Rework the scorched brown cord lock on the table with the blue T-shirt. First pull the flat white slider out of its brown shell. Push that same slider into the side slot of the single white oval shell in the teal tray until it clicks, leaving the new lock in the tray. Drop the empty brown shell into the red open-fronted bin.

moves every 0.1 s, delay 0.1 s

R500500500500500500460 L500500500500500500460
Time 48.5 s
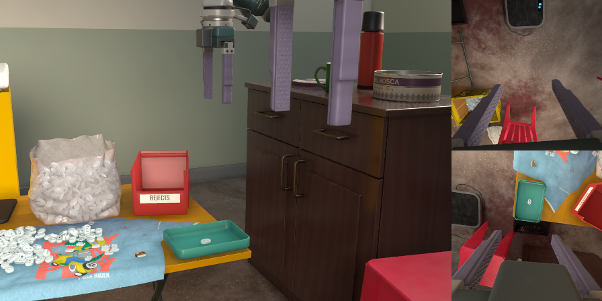C513 R494535505500600500456500590080e525481551 L518520361500600500544500410080e572460371

R497501499500503500460 L499501503500503501460
R492503497500508500460 L498501509501508502460
R484505494500518500500 L497503518501517504460
R475508491500527500460 L495505528502526507460
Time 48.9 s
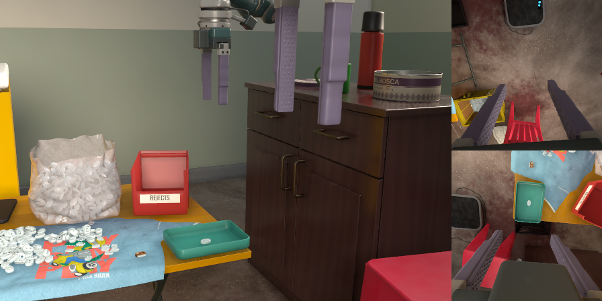C513 R491536504500600500466500594068e524483549 L517520364497600501534502406057e574461371

R468510489500535500463 L494507537502533509466
R465511488500538501500 L493506541503536510500
R464511487500540501500 L492506542502538511500
R462512487500541501500 L492507542501539512500
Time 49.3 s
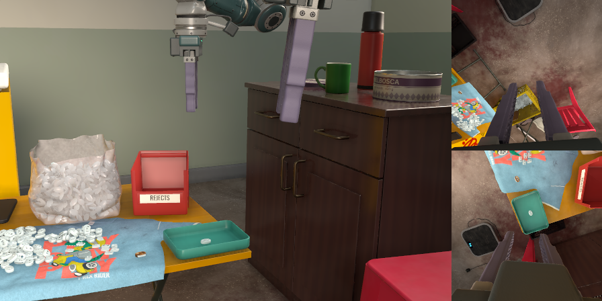C513 R478540499501600500517500599032e519488536 L514523380486599507486505401023e578463371

R462512487500541501500 L493507542499538513500
R462511488500541501500 L493507542498537513500
R464511488500540501500 L493506543497537514500
R465510488500538501500 L492506543496537515500
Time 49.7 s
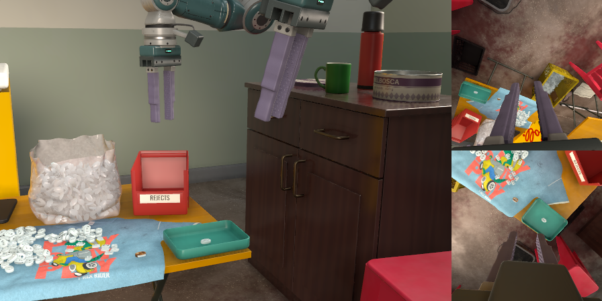C513 R463545494501600500567499574031e511487521 L511526397474595515437495422023e580467372

R471509490500531501500 L492506542495537516500
R479506493500522501500 L493506542494536516500
R488504497500512501500 L493506543493535517500
R495501499500505501500 L493506543492534518500
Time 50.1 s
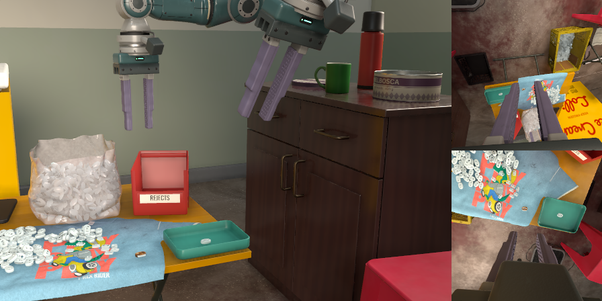C513 R454548491501600500587499549031e505482512 L508528414463590523411473463023e579471374

L493506543490534519500
R500500500 L493506542489533519500
L493506542488532520500
L493505542488532521500
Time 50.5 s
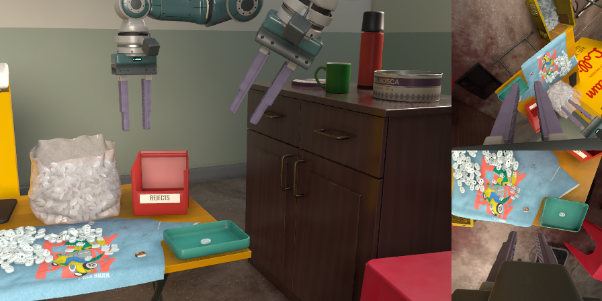C513 R454548491500600500588500548031e505482512 L504531431452583530416447511023e576476378

L493505542487531522500
L493505542486530522500
L493505542485529522500
L493505541484528523500
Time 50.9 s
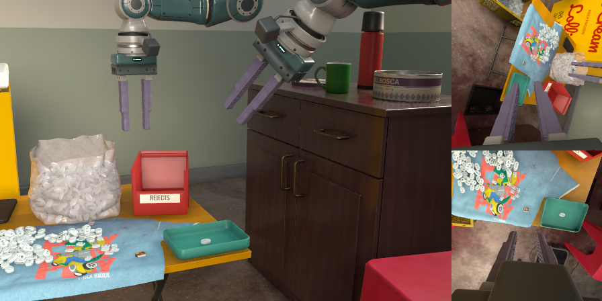C513 R454548491500600500588500548031e505482512 L501533448443573537449433553023e571480384

L493505541483527524500
L494505541482526525500
L494505541481524525500
L494505541481523525500
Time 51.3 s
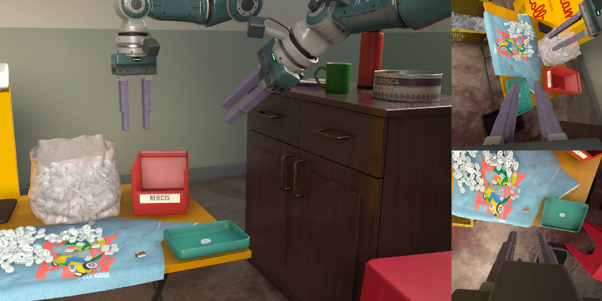C513 R454548491500600500588500548031e505482512 L498535465434562542496441581023e567485394

L494505541480522525500
L493505542479522527500
L494504540480520526500
L495504538480518525500
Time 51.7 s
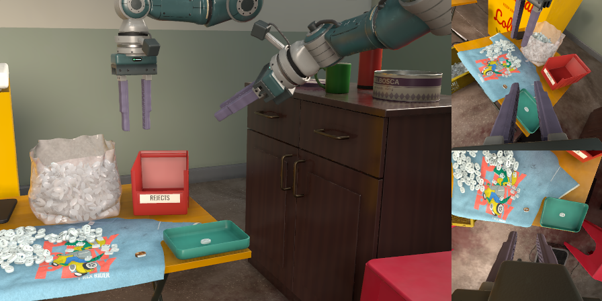C513 R454548491500600500588500548031e505482512 L495537482427550547538473588023e563490406

L495503531484514521500
L497502523488511515500
L498501512493506508500
hold
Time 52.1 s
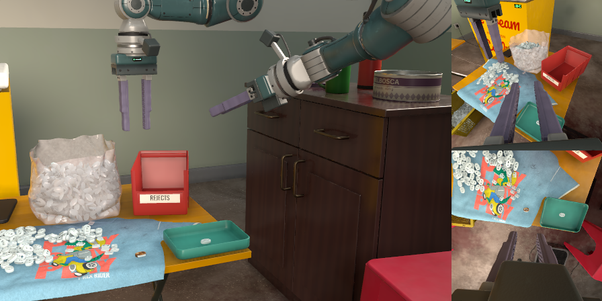C513 R454548491500600500588500548031e505482512 L494538492425542550555500583023e561491415

hold
hold
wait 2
R500502500 L500501500
R500505500e500505500 L500505500e498504499
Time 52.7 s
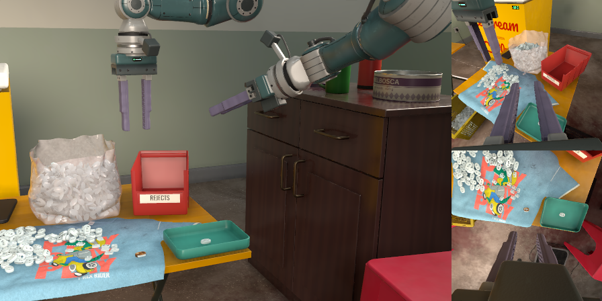C513 R454548491500600500588500548031e505482512 L494538492424542550555500583023e561491415

R500510500e500511500 L500511500e497510499
R500516500e500517501 L500516500e498516499
R500521500e500520500 L500521500e500520500
R500526500e500521499 L500525500e502523501
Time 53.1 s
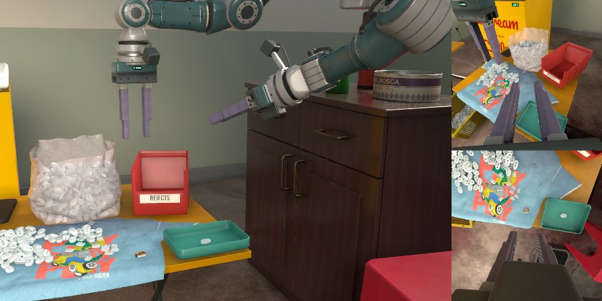C513 R454554491500600500588500548031e505488512 L494544492424542550555500583023e561497415

R500527500e500522499 L500527500e502524502
R500526500e500522499 L500526501e502524502
R500523500e500522500 L500523501e500523500
R500522500e500522500 L500522500e500522499
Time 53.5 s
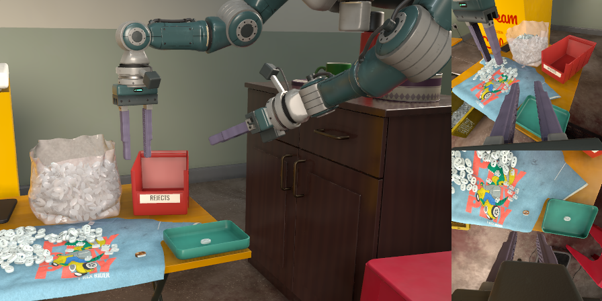C513 R454564491500600500588500548031e505497512 L494555492424542550555500583023e561506416

R499520500e500522500 L500521500e499521498
R500521500e500522500 L500522500e500522499
R500523500e500522500 L500523500e500523500
R500523500e500522500 L500522500e500522499
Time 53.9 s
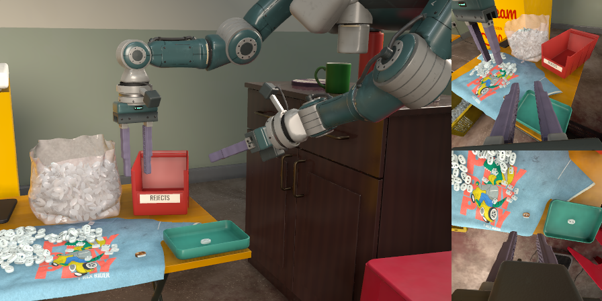C513 R454573491500600500588500548031e505506512 L494564492424542550555500583023e561515416

R500522500e500522500 L500522500e500522499
R500522500e500522500 L500522500e500522500
R500522500e500522500 L500522500e500522499
R500522500e500523500 L501522500e500522499
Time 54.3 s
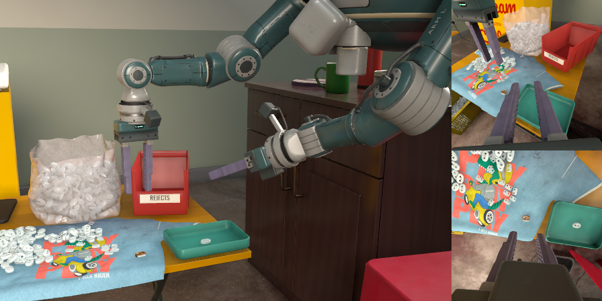C513 R454582491500600500588500548031e505515512 L494573492424542550555500583023e561524416

R500521500e500523500 L500521500e500522499
R500523500e500523500 L500523500e500523500
R500523500e500523500 L500523500e500523500
R500523500e500523500 L500524500e500523500
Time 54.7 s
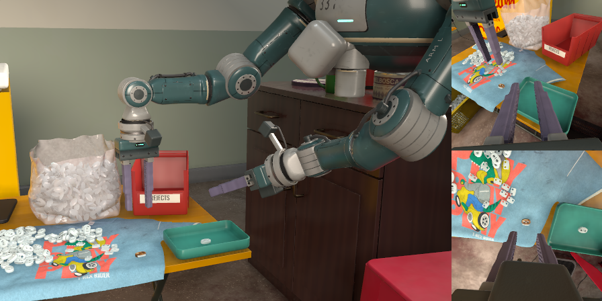C513 R454592491500600500588500548031e505525512 L494582492424542550555500583023e561533416

R500522500e500523500 L500522500e500523499
R500522500e500523500 L500522500e500522499
R500520500e500522501 L500520500e499521498
R500516500e500522502 L500516500e497520496
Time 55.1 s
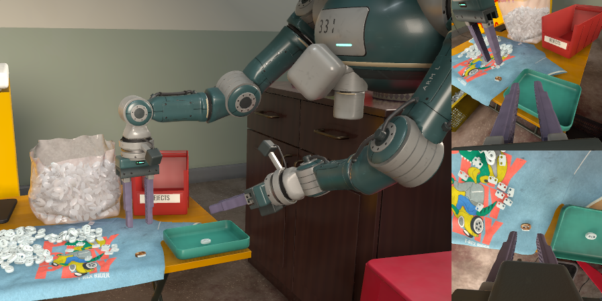C513 R454600491500600500588500548031e505534512 L494591492424542550555500583023e561542416

R500510500e500515501 L500510500e498513497
Re500507500
hold
hold
R500506500
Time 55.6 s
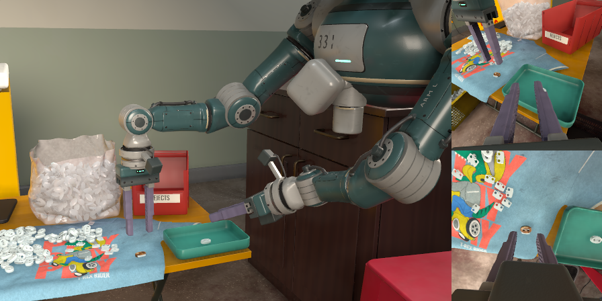C513 R454603491500600500588500548031e505538512 L494593492424542550555500583023e560546415

R500512500
R500520499500499500500
R499525499
R499524499
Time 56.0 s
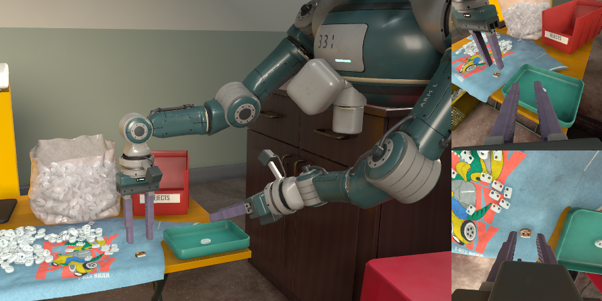C513 R454610491501600500587500548031e504537509 L494593492424542550555500583023e560546415

R500519500500499501500
R500512500
R500507500
hold
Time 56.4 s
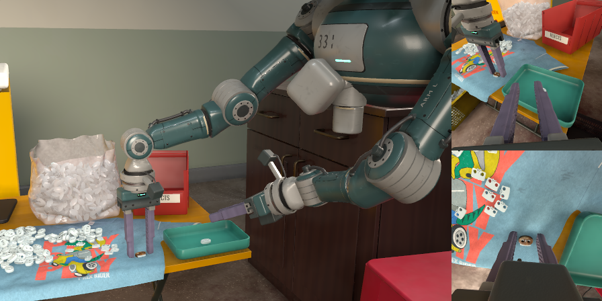C513 R454615491500600500587500549031e503535507 L494593492424542550555500583023e560546415

hold
hold
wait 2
R500501500500499500500
R499499500500498500500
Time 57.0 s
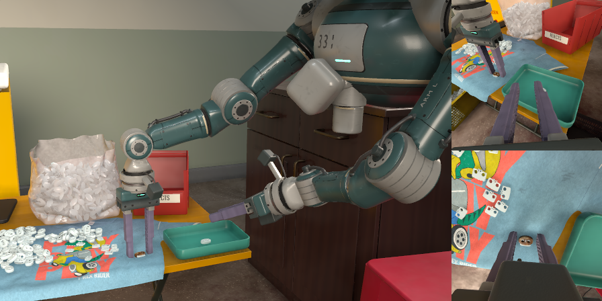C513 R454615491500600500587500550031e503535507 L494593492424542550555500583023e560546415

hold
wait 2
R500500500500500500469
hold
hold
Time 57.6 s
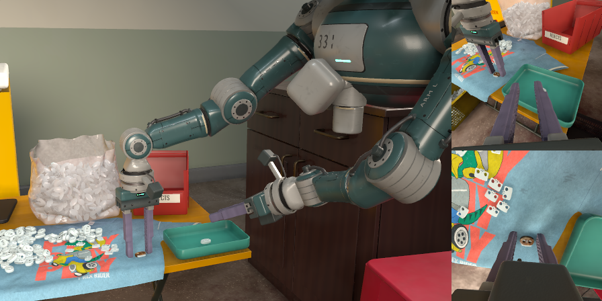C513 R453615491500600500586500551031e503535507 L494593492424542550555500583023e560546415

hold
hold
hold
hold
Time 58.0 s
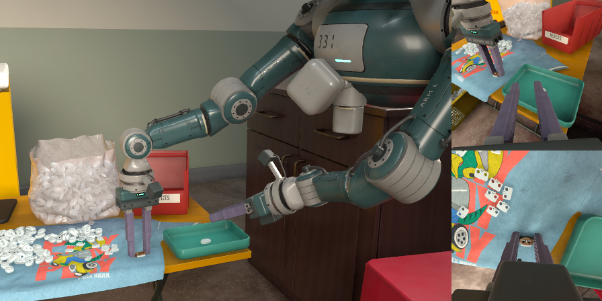C513 R453615490500600500586500551022e503535507 L494593492424542550555500583023e560546415

hold
R500498500 L497502502
R500495500 L493505505
R502488501499498498500 L490507507
R505481502498496497500 L489508508
R511479503496493495500 L491506506
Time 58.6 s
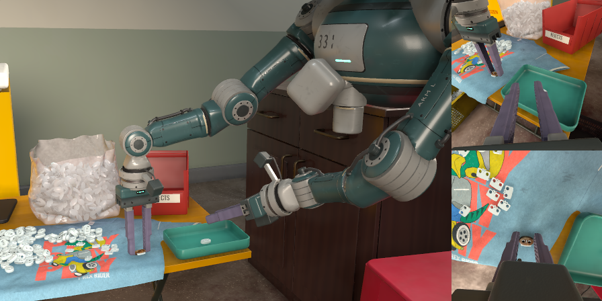C513 R454611490501600499585499552022e504536509 L491595494424542550555500583023e560546420

R518480505494491493500 L495504504
R525485507493489491500
R530490509492487490500
R532493509491487490500
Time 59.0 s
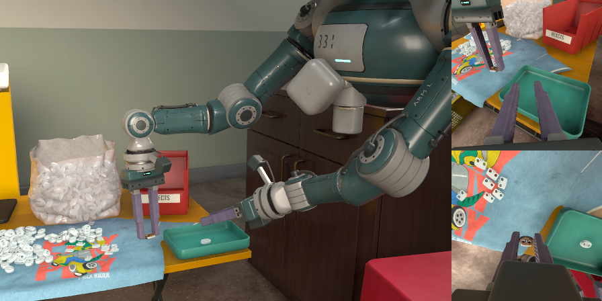C513 R461604493511599492577497563022e507540517 L489597495425542550555500583023e559546422

R532494510490487490500
R532493510490487491500
R531493509490488491500
R527494508491490493500
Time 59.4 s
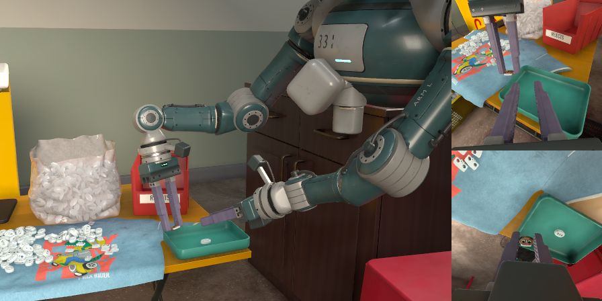C513 R474601497526595482564497577022e512543525 L489597495425542550555500583023e559546422

R522495506492492494500e506500517
R514497504495494496500e503497515
R507498503e500497509
R502499501499499499500e500498503
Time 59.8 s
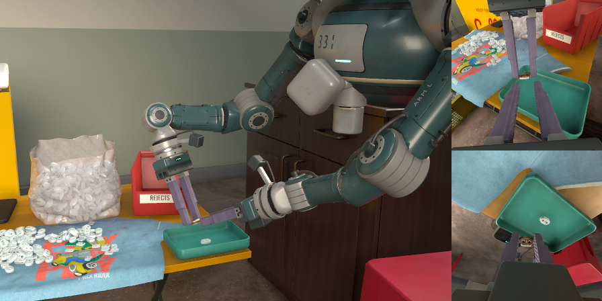C513 R482600499535591477556500583022e514542530 L489597495424542550555500583023e559546422

hold
hold
hold
L498500501500501500500
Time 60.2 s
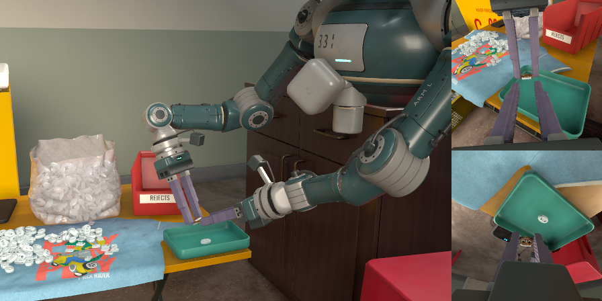C513 R482599500535591476555500583022e514542530 L489597495424542550555500583023e559546422

L496501502
L492502504501501500500
L491503507501501499500
L492503507
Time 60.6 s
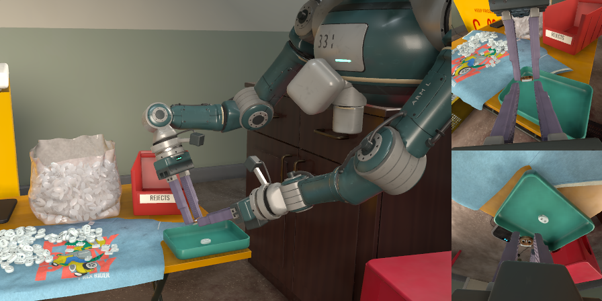C513 R482599499535591477555500583022e514542530 L486597496425542551556499583023e558545425

L493503505500501500500
L496503503
hold
hold
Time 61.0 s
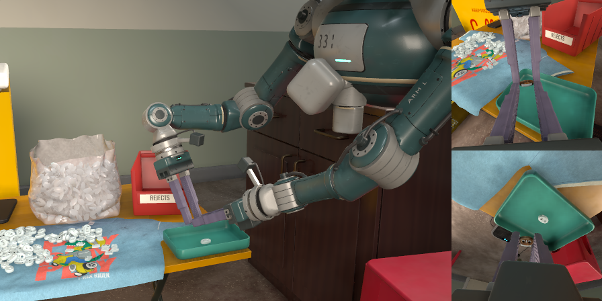C513 R482599500535591477555500583022e514542530 L485598498426542552557499582023e558545428

L499500500
L499500500500500500477
hold
hold
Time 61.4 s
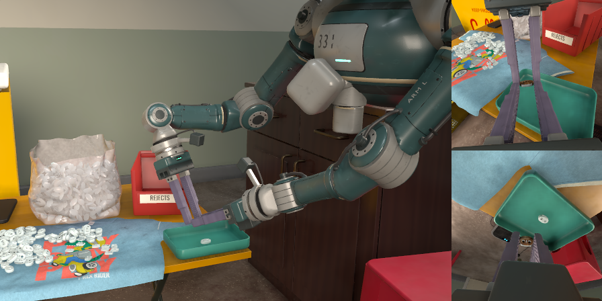C513 R482599500535591476555500583022e514542530 L484598498426542552557499582023e558545429

hold
hold
hold
hold
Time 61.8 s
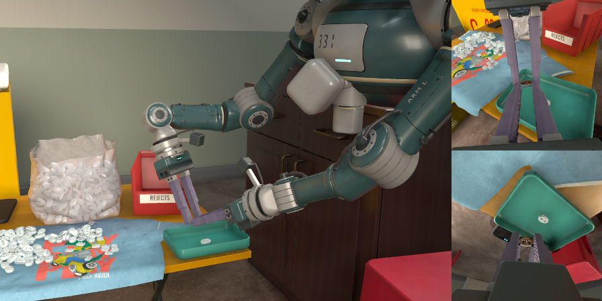C513 R482599500535591476555500583022e514542530 L484598498426542552557499582016e558545429

hold
L501500499
L502499498
L504498497
L505497496
L507496493
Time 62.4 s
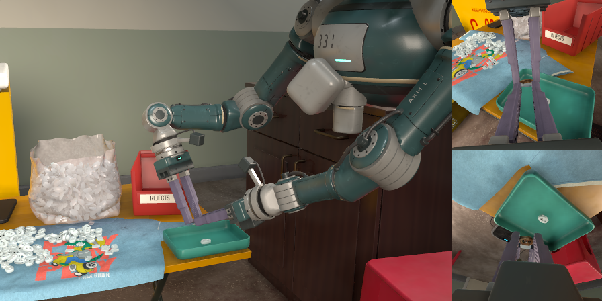C513 R482599499535591476555500583022e514542530 L486598497426542552557499582016e558545426

L508494489
L505493481500499500500
L500493474
L496495474499499501500
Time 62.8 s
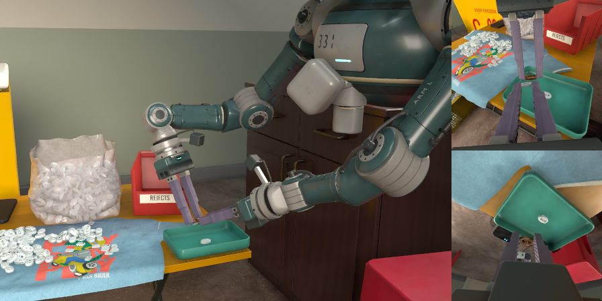C513 R482599500535591476555500583022e514542530 L488595490425543551556499583016e558545417

L495497480499499501500
L496498489
hold
hold
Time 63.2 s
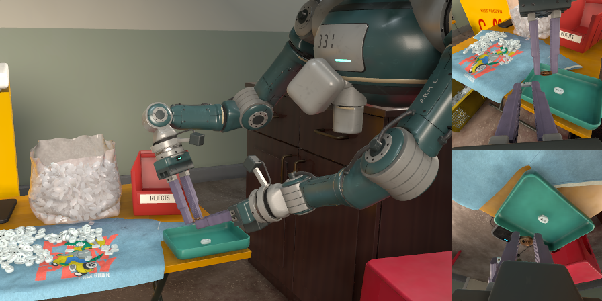C513 R482599500535591477555500583022e514542530 L486594484425542550556500583016e558544412

hold
R500501500499495502500e499498505
R499502501497488505500
R499502503495478509500
R498503503493470511500
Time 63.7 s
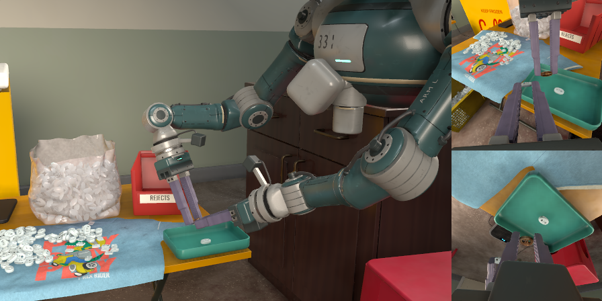C513 R482600500534592478546504589022e514541533 L486594485425542550556500583016e558544412

R498504504492464513500
R497504504492462513500
R497503504492461513500
R498504504493460512500
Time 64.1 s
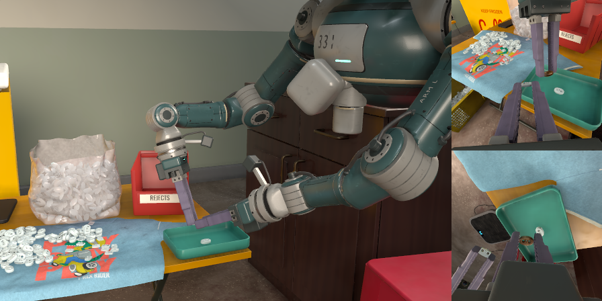C513 R481601501527595483496519598022e515540536 L486594485425542550556500583016e558544412

R497504504494460512500
R497504504495459512500
R497503504496460511500
R498504504497459511500
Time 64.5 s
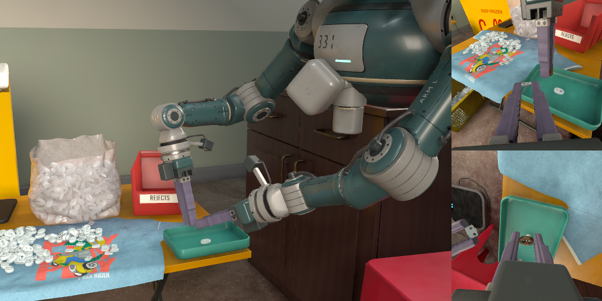C513 R480603503519597488442521578022e515539540 L486594485425542550556500583016e558544412

R498504504497459510500
R497503504498459509500
R497503504499459508500
R497503504500458508500
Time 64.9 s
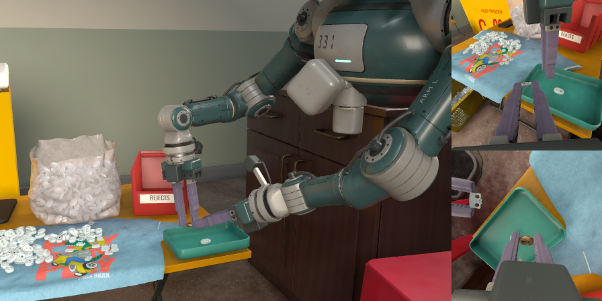C513 R479604504511599493406513533022e515536543 L486594485425542550556500583016e558544412

R497503504501458508500
R497504504501459507500
R498509504501466506500
R498514503501473504500
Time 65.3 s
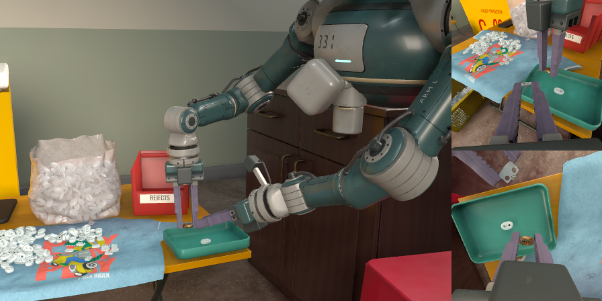C513 R478606506503600499403503477022e514534545 L486594485425542550556500583016e558544412

R499518502501483503500
R499518500501492501500
R500514500
R500508499
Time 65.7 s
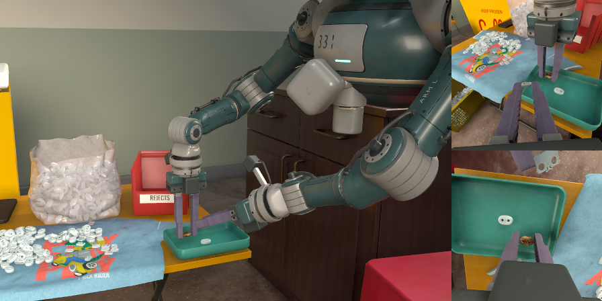C513 R477613507500600500410500457022e515536543 L486594485425542550556500583016e558544412

hold
R501501500500500500510
R501501500500500500509
hold
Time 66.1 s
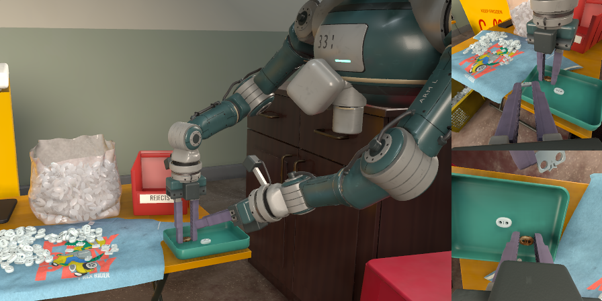C513 R477614507500600500410500457022e515536543 L486594485425542550556500583016e558544412

hold
hold
R500500500
hold
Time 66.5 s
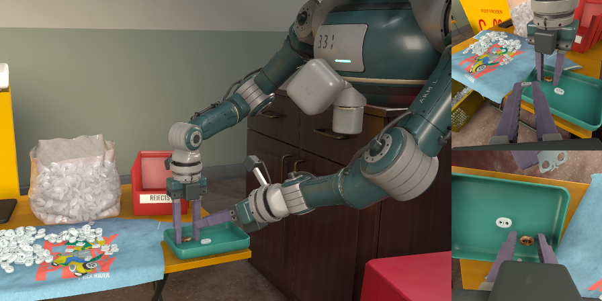C513 R478614507500600500410500457031e515536543 L486594485425542550556500583016e558544412

hold
hold
R500497500
R502494500
R507491499
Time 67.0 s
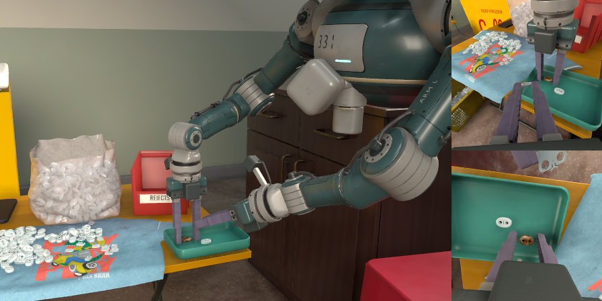C513 R477613507500600500410500457031e515536544 L486594484425542550556500583016e558544412

R513490497
R520491495
R523494495
R520498496
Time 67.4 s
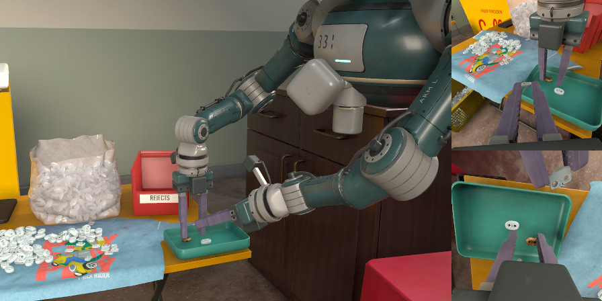C513 R483610505500600500410500457031e517535547 L486594485425542550556500583016e558544412

R514500497
R507500498
hold
hold
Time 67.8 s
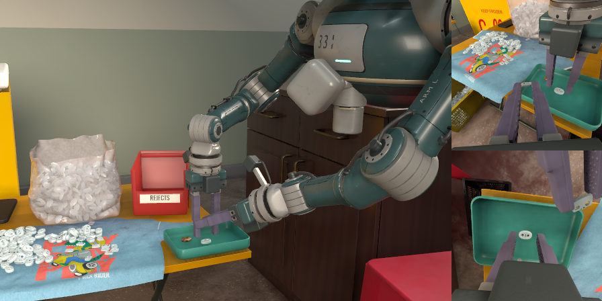C513 R488609504500600500410500457031e518535548 L486594485425542550556500583016e558544412

R501503500
R502507500
R502510500
R502511500
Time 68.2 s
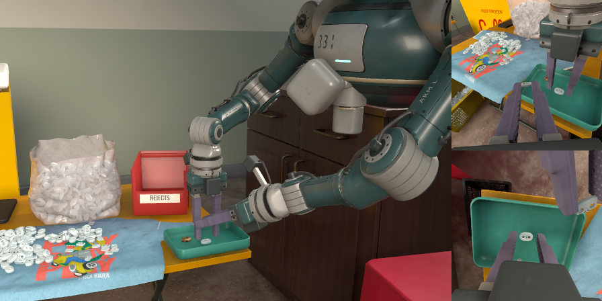C513 R489612504500600500410500457031e519535548 L486594485425542550556500583016e558544412

R501509499
R500506500
hold
hold
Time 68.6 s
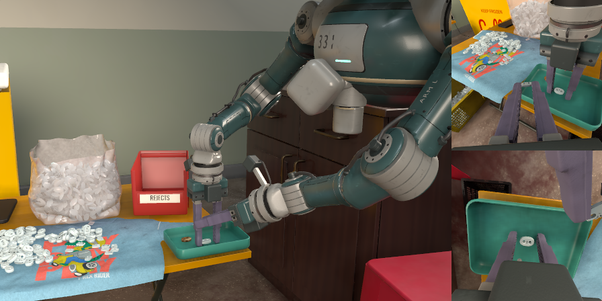C513 R489614504500600500410500457031e519536547 L486594485425542550556500583016e558544412

R500500500
R500500500500500500469
hold
hold
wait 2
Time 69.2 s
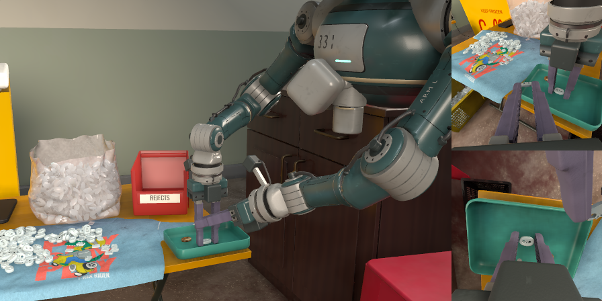C513 R489614504500600500410500457023e519536547 L486594485425542550556500583016e558544412

hold
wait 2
R500498500500501500500
R500494500500503500500
R500487500499509499500
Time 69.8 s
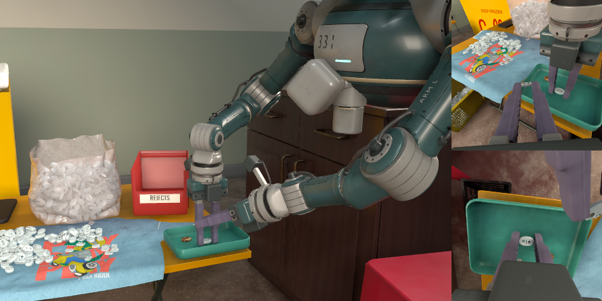C513 R489613504500600500409500459022e519536547 L486594485425542550556500583016e558544412

R500481499499517498500
R499480499498526496500
R498483498498534494500
R497489498498538493500
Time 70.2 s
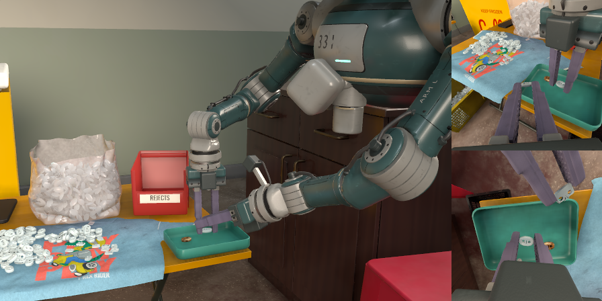C513 R489606504505600497401504491022e519535549 L486594485425542550556500583016e558544412

R497494497499539492500
R497497497500539492500
R496497497501540492500
R495497497502540491500
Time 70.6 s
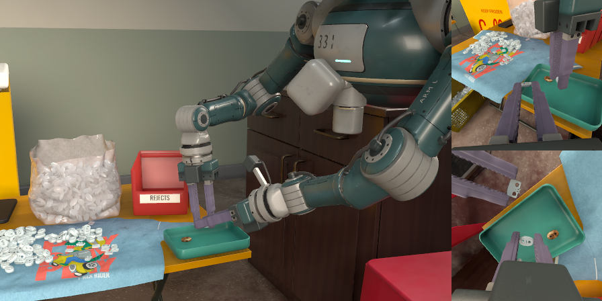C513 R487604503513599492412515544022e519537546 L486594484425542550556500583016e558544412

R496496497502539491500 L500500501
R496496497503539490500 L501501504
R496497498504539490500 L502502508
R496497498505538489500 L504503514
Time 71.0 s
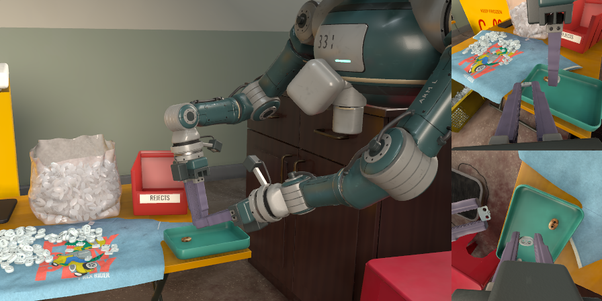C513 R486602501521597487450522584022e518539542 L487595486425542550556500583016e558544414

R496497498505538489500 L505504519
R496496497506538488500 L505504521
R496497498507537488500 L504504518
R495496497508537487500 L503503511
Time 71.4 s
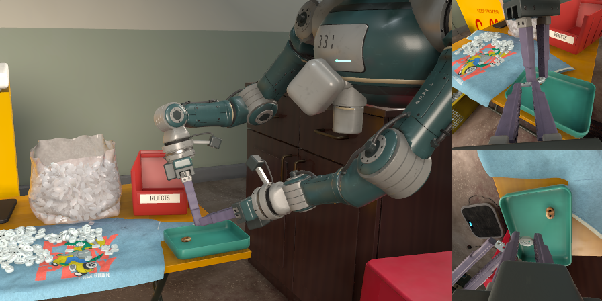C513 R484601501528594482503518598022e516541537 L488596494425542550556500583016e559546421

R496497497508537487500 L502502505
R497497497507533488500
R497497498506526490500
R498498499504517494500 L500500500
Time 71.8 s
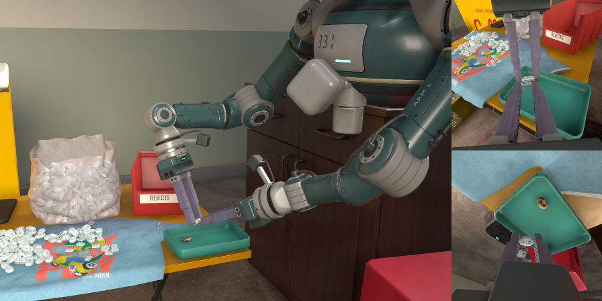C513 R483600500534591477548504588022e514541533 L489597495425542550556500583016e559546422

R499499500503509497500
R500500500
hold
hold
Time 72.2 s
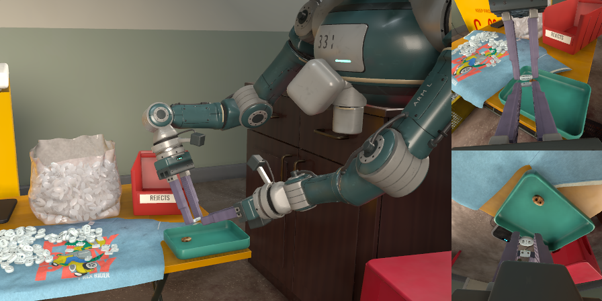C513 R482599499535591477555500583022e513541532 L489597495425542550556500583016e559546422

hold
L498499501501501500500
L496498501501502500500
L495499502
L495501503
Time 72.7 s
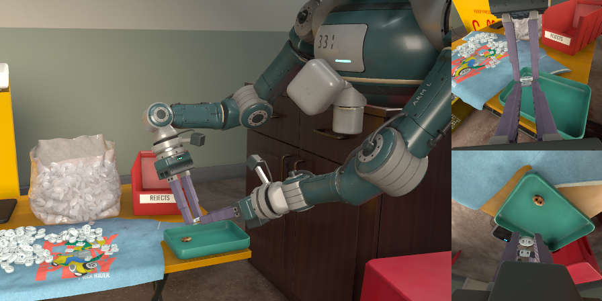C513 R482599499535591477555500583022e513541532 L488596495426542552557500582016e558545422

L497502504
L498502503
L498501501
hold
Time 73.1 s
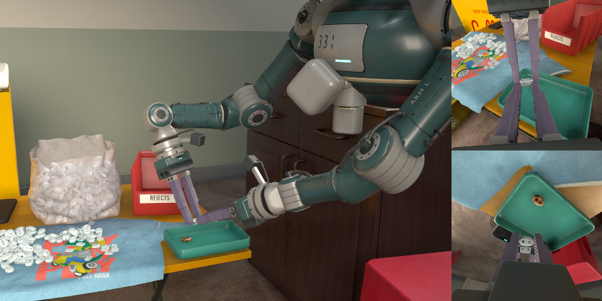C513 R482599499535591477555500584022e513541532 L486597496426542552557499582016e558545425

L500501500
hold
L500502500
hold
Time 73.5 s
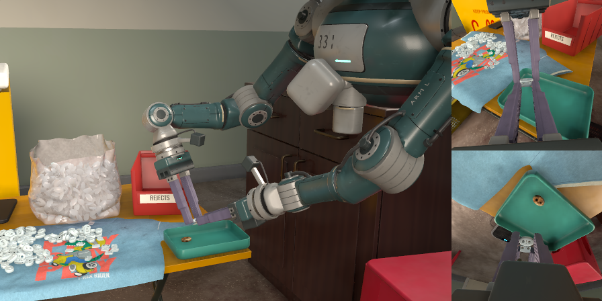C513 R482599499535591477555500584022e513541532 L486597496426542552557499582016e558545425

L499501501
hold
L499500501
hold
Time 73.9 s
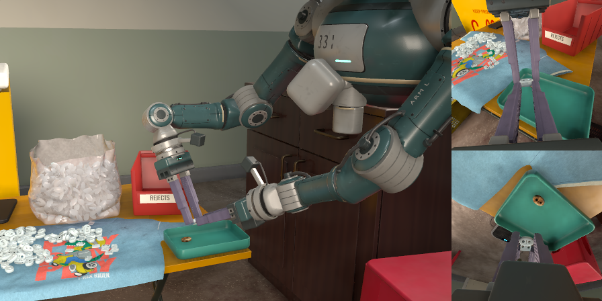C513 R482599499535591477555500584022e513541532 L486597497426542552557499582016e558545425

hold
L499501501
L498502502
L497502503
L497502502
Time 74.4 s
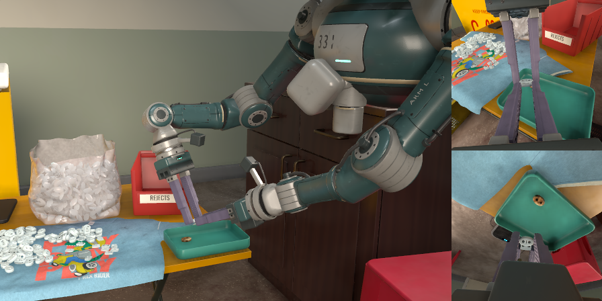C513 R482600499535591477555500584022e513541532 L485598497425542552557499582016e558545427

L497502502
L497502502
L497502503
R501500500499500499500 L497502503
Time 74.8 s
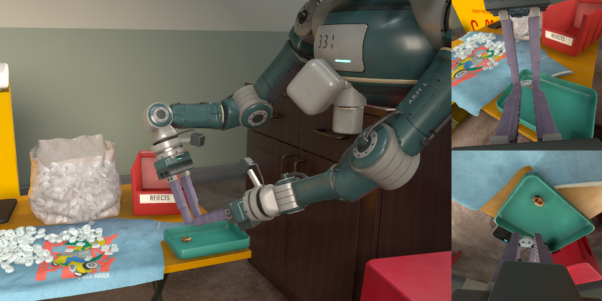C513 R482600500534591477555500583022e513541532 L484598498425542552557499582016e558545429

R501499499 L497502502
hold
hold
L499501501500500499500
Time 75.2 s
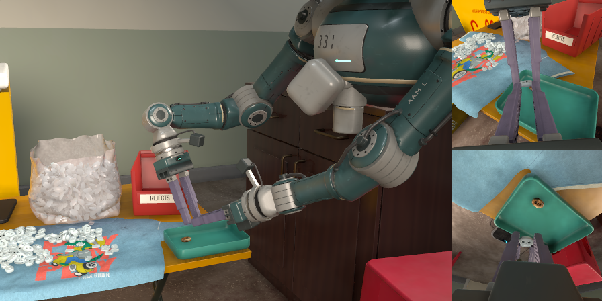C513 R481600500534591477555500583022e513541532 L484599498425541552557499582016e558545430

hold
hold
hold
L500500499
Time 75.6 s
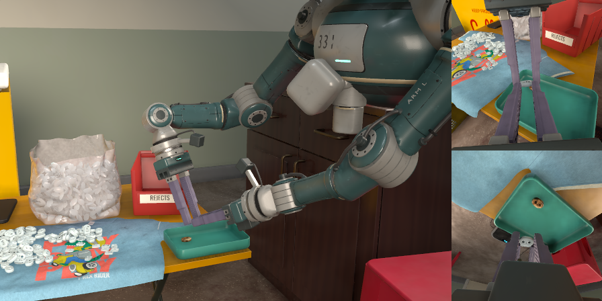C513 R482600500534591477555500583022e513541532 L484599498426542552557499582016e558545430

L502499498
L502498498
L502499499
hold
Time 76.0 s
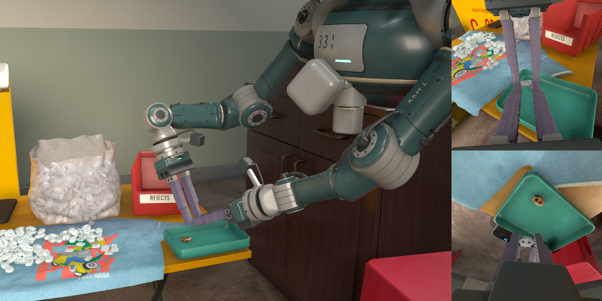C513 R482599499535590476555500584022e513541532 L484598498426542552557499582016e558545428

L501500500
hold
hold
L500500500500500500510
L500500500500500500506
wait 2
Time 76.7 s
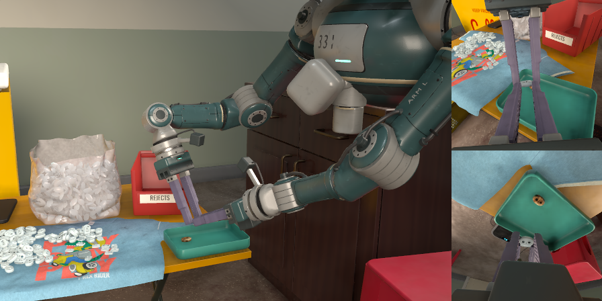C513 R482599499535590476555501583022e513541532 L484598498426542552557499582019e558545428

hold
hold
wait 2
R501501500499495502500 L503498497
R502501501497489505500 L507496494
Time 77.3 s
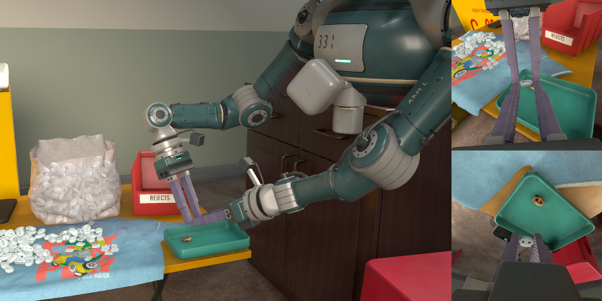C513 R482600499535591476553501585022e513541532 L485598498426542552557499582022e558545427

R503502501495479508500 L511493486
R504503502493470511500 L513490478
R503504502492464513500 L513488470500499501500
R504504502492462513500 L510487467499499501500
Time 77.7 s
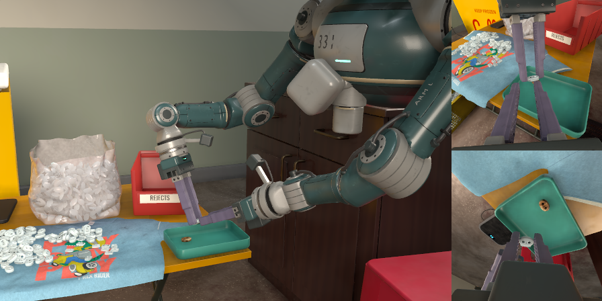C513 R483601500530593480517515597022e515541536 L490594490425542552557499582022e559545415

R504504502493461513500 L507490472499499500500
R504504503493460513500 L503493480
R504504503494460512500 L502497490
R504504504495460512500
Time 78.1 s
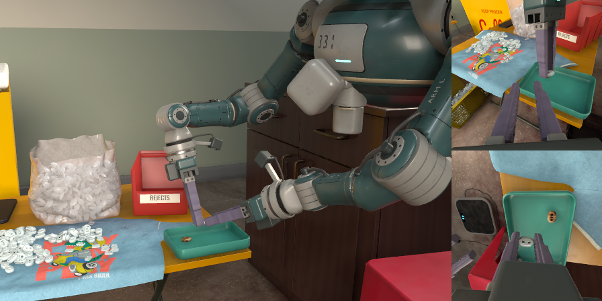C513 R485602501522596486461522589022e518540541 L492591481425543551556500583022e560543405

R503504503496459511500
R503504503496459510500
R503503502497459510500
R504503503498459510500
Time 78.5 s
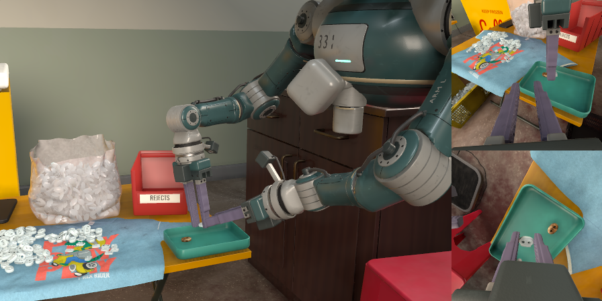C513 R486604502514599491416517552022e518537545 L492591481425543551556500583022e561543405

R504503502500459509500
R505504502500458508500
R504504502501458507500
R504505503501460506500
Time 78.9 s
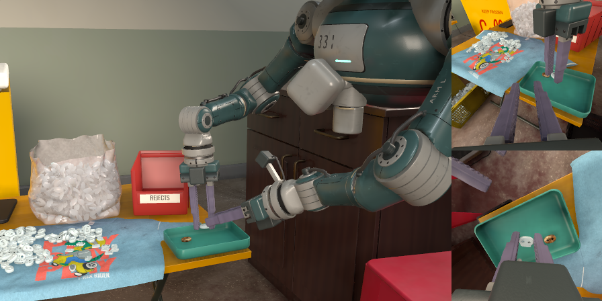C513 R488605503506600497400506497022e518535548 L492591481425542551556500583022e561543405

R502508503502466506500
R502513502501473505500
R502518501501484503500
R501519500501492501500
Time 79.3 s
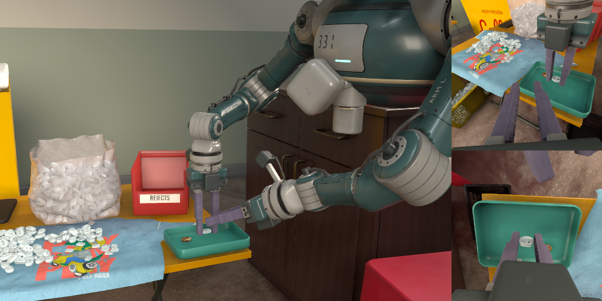C513 R489610504500600500409500460022e518534549 L492591481425543551556500583022e561543405

R500514500
R499507500
R500503500
R500501500500500500510
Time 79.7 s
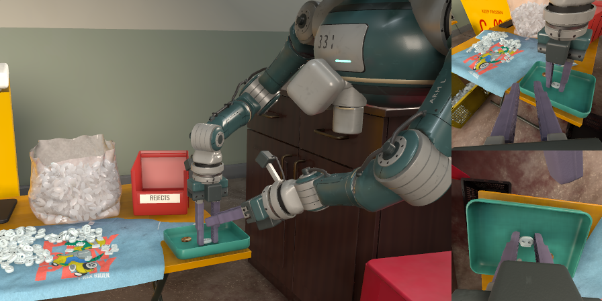C513 R489614504500600500410500457022e519536547 L492591481425542551556500583022e561543405

R500500500500500500509
hold
hold
hold
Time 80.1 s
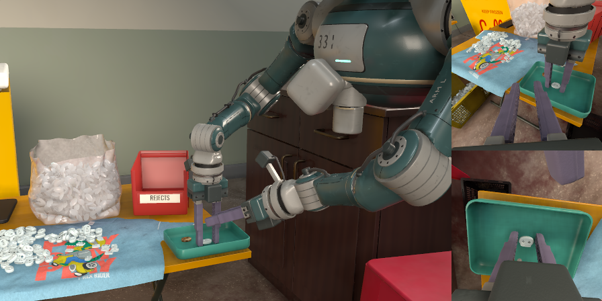C513 R489614504500600500410500457031e519536547 L492591481425542551556500583022e561543405

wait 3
R500497500
R498493500
R492490502
R485489505500501500500
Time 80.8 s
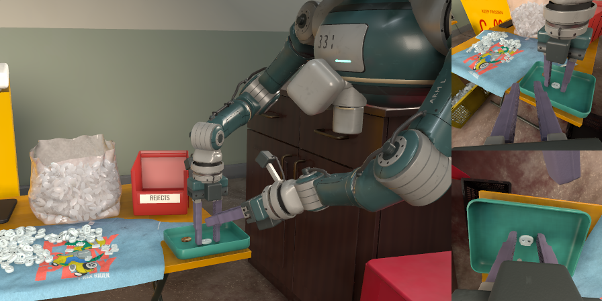C513 R488612504500600500410500457031e518535548 L492591481425542551556500583022e561543405

R478491508
R474495509500501500500
R478498507500501500500
R485499504
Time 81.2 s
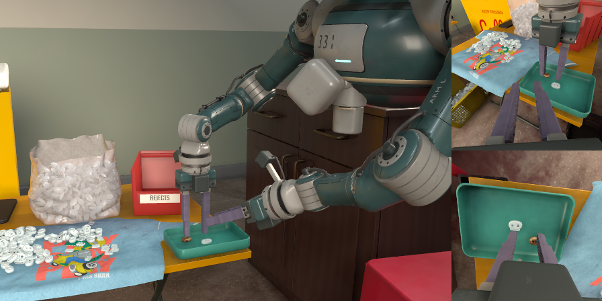C513 R480609507500600500409500459031e515534546 L492591481425542551556500583022e561543405

R493500502500501500500 L500500500
R497500501
hold
hold
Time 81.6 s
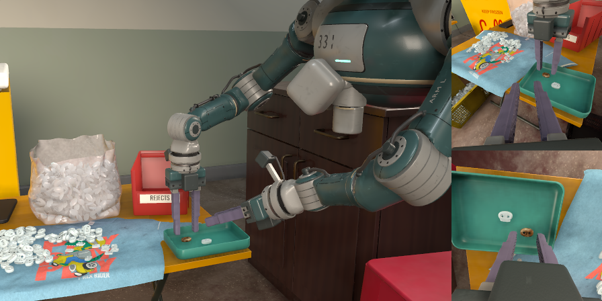C513 R477609508500600500408500460031e514533546 L492591481425542551556500583022e560543405

hold
R501503500
R501507499
R501511499
R500512499
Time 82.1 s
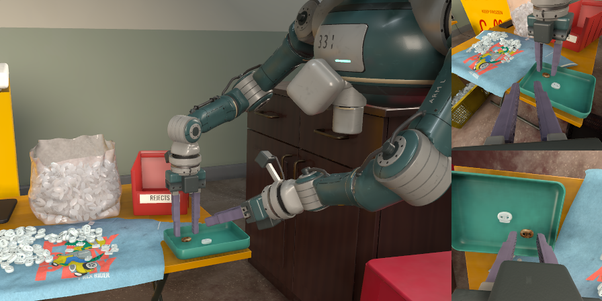C513 R477612508500600500408500460031e514534545 L492591481425542551556500583022e560543405

R500509500
R500505500
R500502500
hold
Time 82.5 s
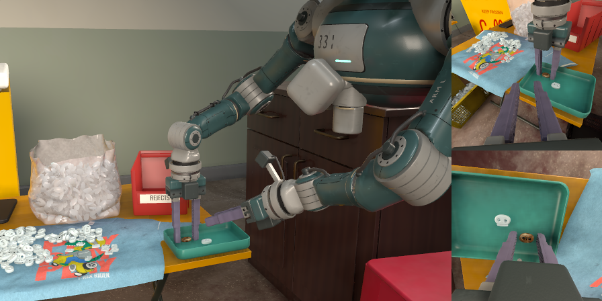C513 R477614508500600500408500460031e515535544 L492591481425542551556500583022e560543405

hold
R500500500500500500469
hold
hold
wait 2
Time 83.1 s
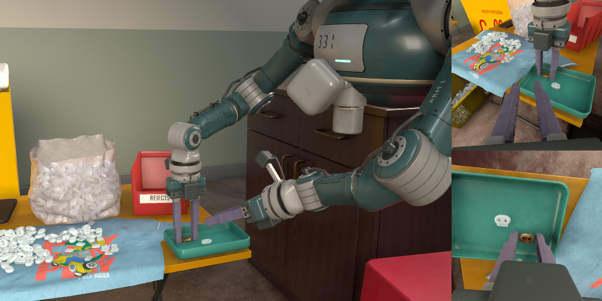C513 R477614507500600500408500460023e515536544 L492591481425542551556500583022e560543405

hold
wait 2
R500496500
R500491501
R499482505
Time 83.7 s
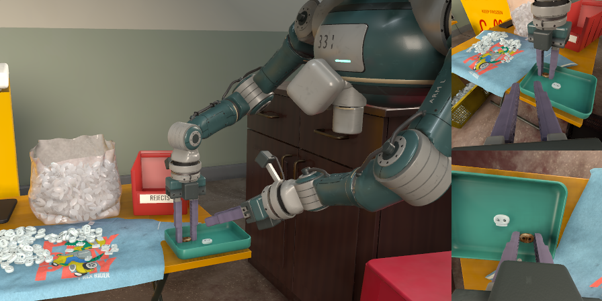C513 R477613508500600500408500460022e514535544 L492591481425543551556500583022e560543405

R497473512500500501500
R494465523501500502500
R491462532502500502500
R490462538502500502500
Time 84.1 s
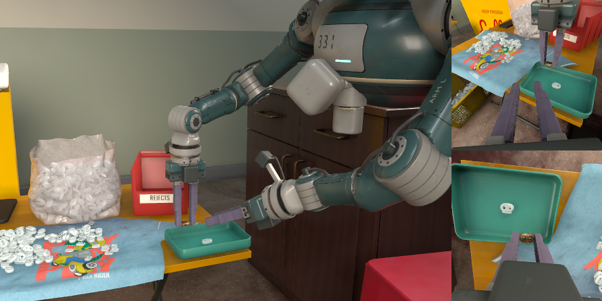C513 R475602514498600501409498460022e514526553 L492591481425542551556500583022e560543405

R489463541502500502500
R489464542502500502500
R489464543502500502500
R489468544502500502500
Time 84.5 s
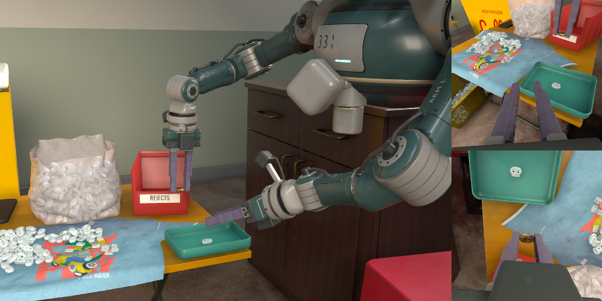C513 R471587530495600504409497460022e515509562 L492591481425542551556500583022e560543405

R489475545502500503500
R487483548502500503500
R486491552503500503500
R486499550503500503500
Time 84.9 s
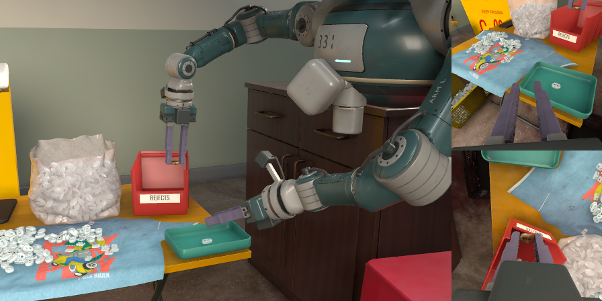C513 R465578549491599506409494459022e516490564 L492591481425542551556500583022e561543405

R487507545503500503500
R489518533
R492528522501500502500
R494536511
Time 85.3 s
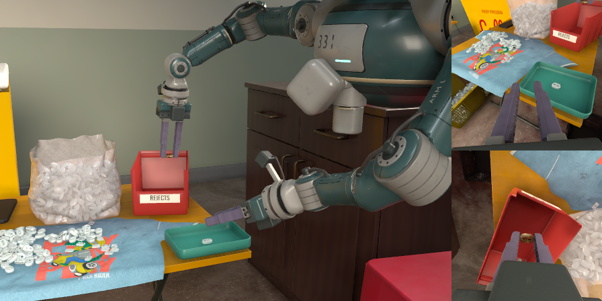C513 R460582565488599508409492459022e516497565 L492591481425542551556500583022e560543405

R494540506
R495540503
R495537503
R496529502
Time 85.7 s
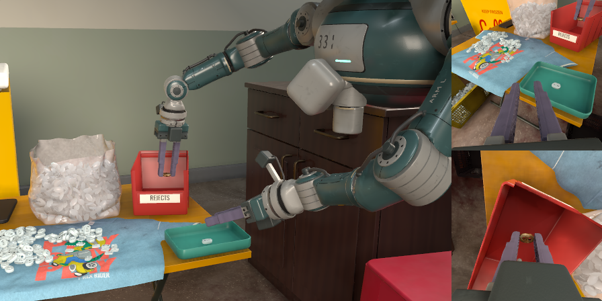C513 R458597568487599508409492459022e515515560 L492591481425543551556500583022e560543405

R498519500
R499509500
hold
hold
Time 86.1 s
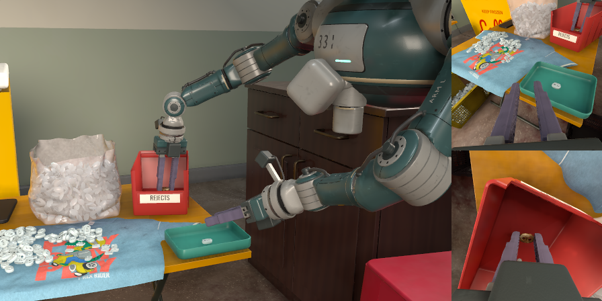C513 R457604568487599509409491459022e514520557 L492591481425543551556500583022e560543405

hold
R500500500500500500510
R500500500500500500509
hold
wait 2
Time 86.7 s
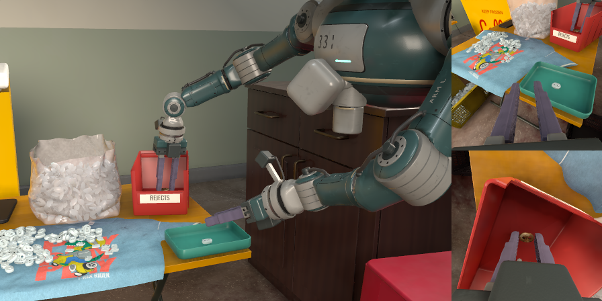C513 R457604568487599509409492459031e514520557 L492591481425542551556500583022e560543405

hold
R500496499
R501488499
R503475499
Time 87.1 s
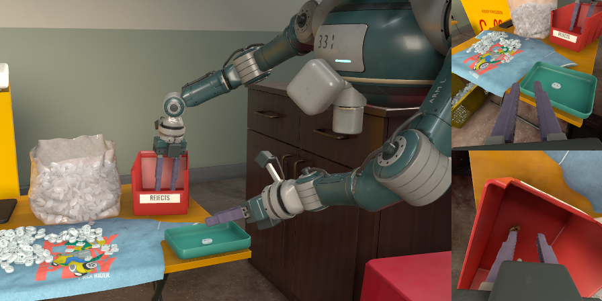C513 R457603568487599509409491459031e515518559 L492591481425543551556500583022e560543405

R505461498
R506451496
R506447495
R505454494
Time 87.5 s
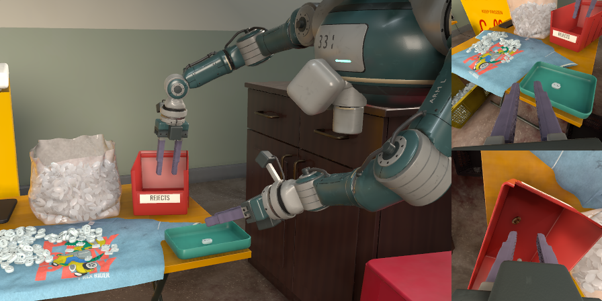C513 R459587567486599509409491459031e516498565 L492591481425542551556500583022e560543405

R504466496
R503480498
hold
hold
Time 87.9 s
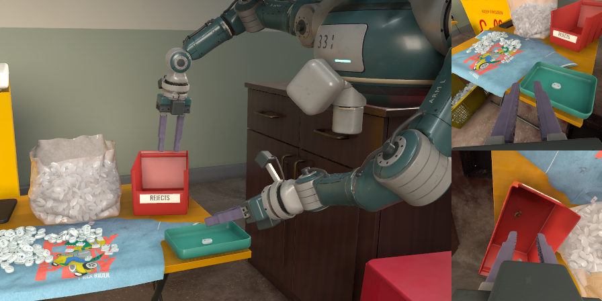C513 R461575566487599509409491459031e515485563 L492591481425542551556500583022e560543405

R500500500
hold
hold
hold
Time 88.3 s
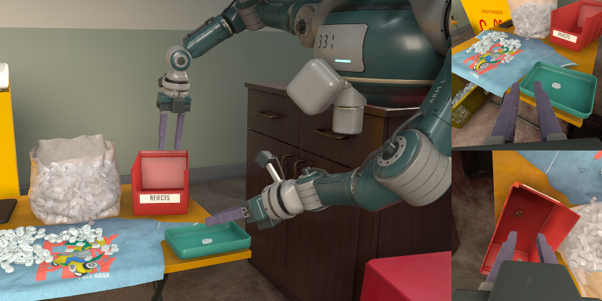C513 R461575566487599509409491459031e515485563 L492591481425542551556500583022e560543405

hold
hold
hold
hold
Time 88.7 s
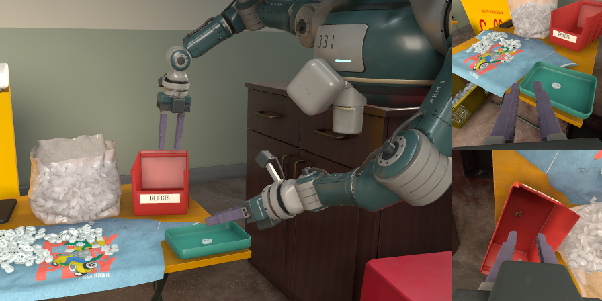C513 R461574566487599509409491459031e515486563 L492591481425542551556500583022e560543405

done
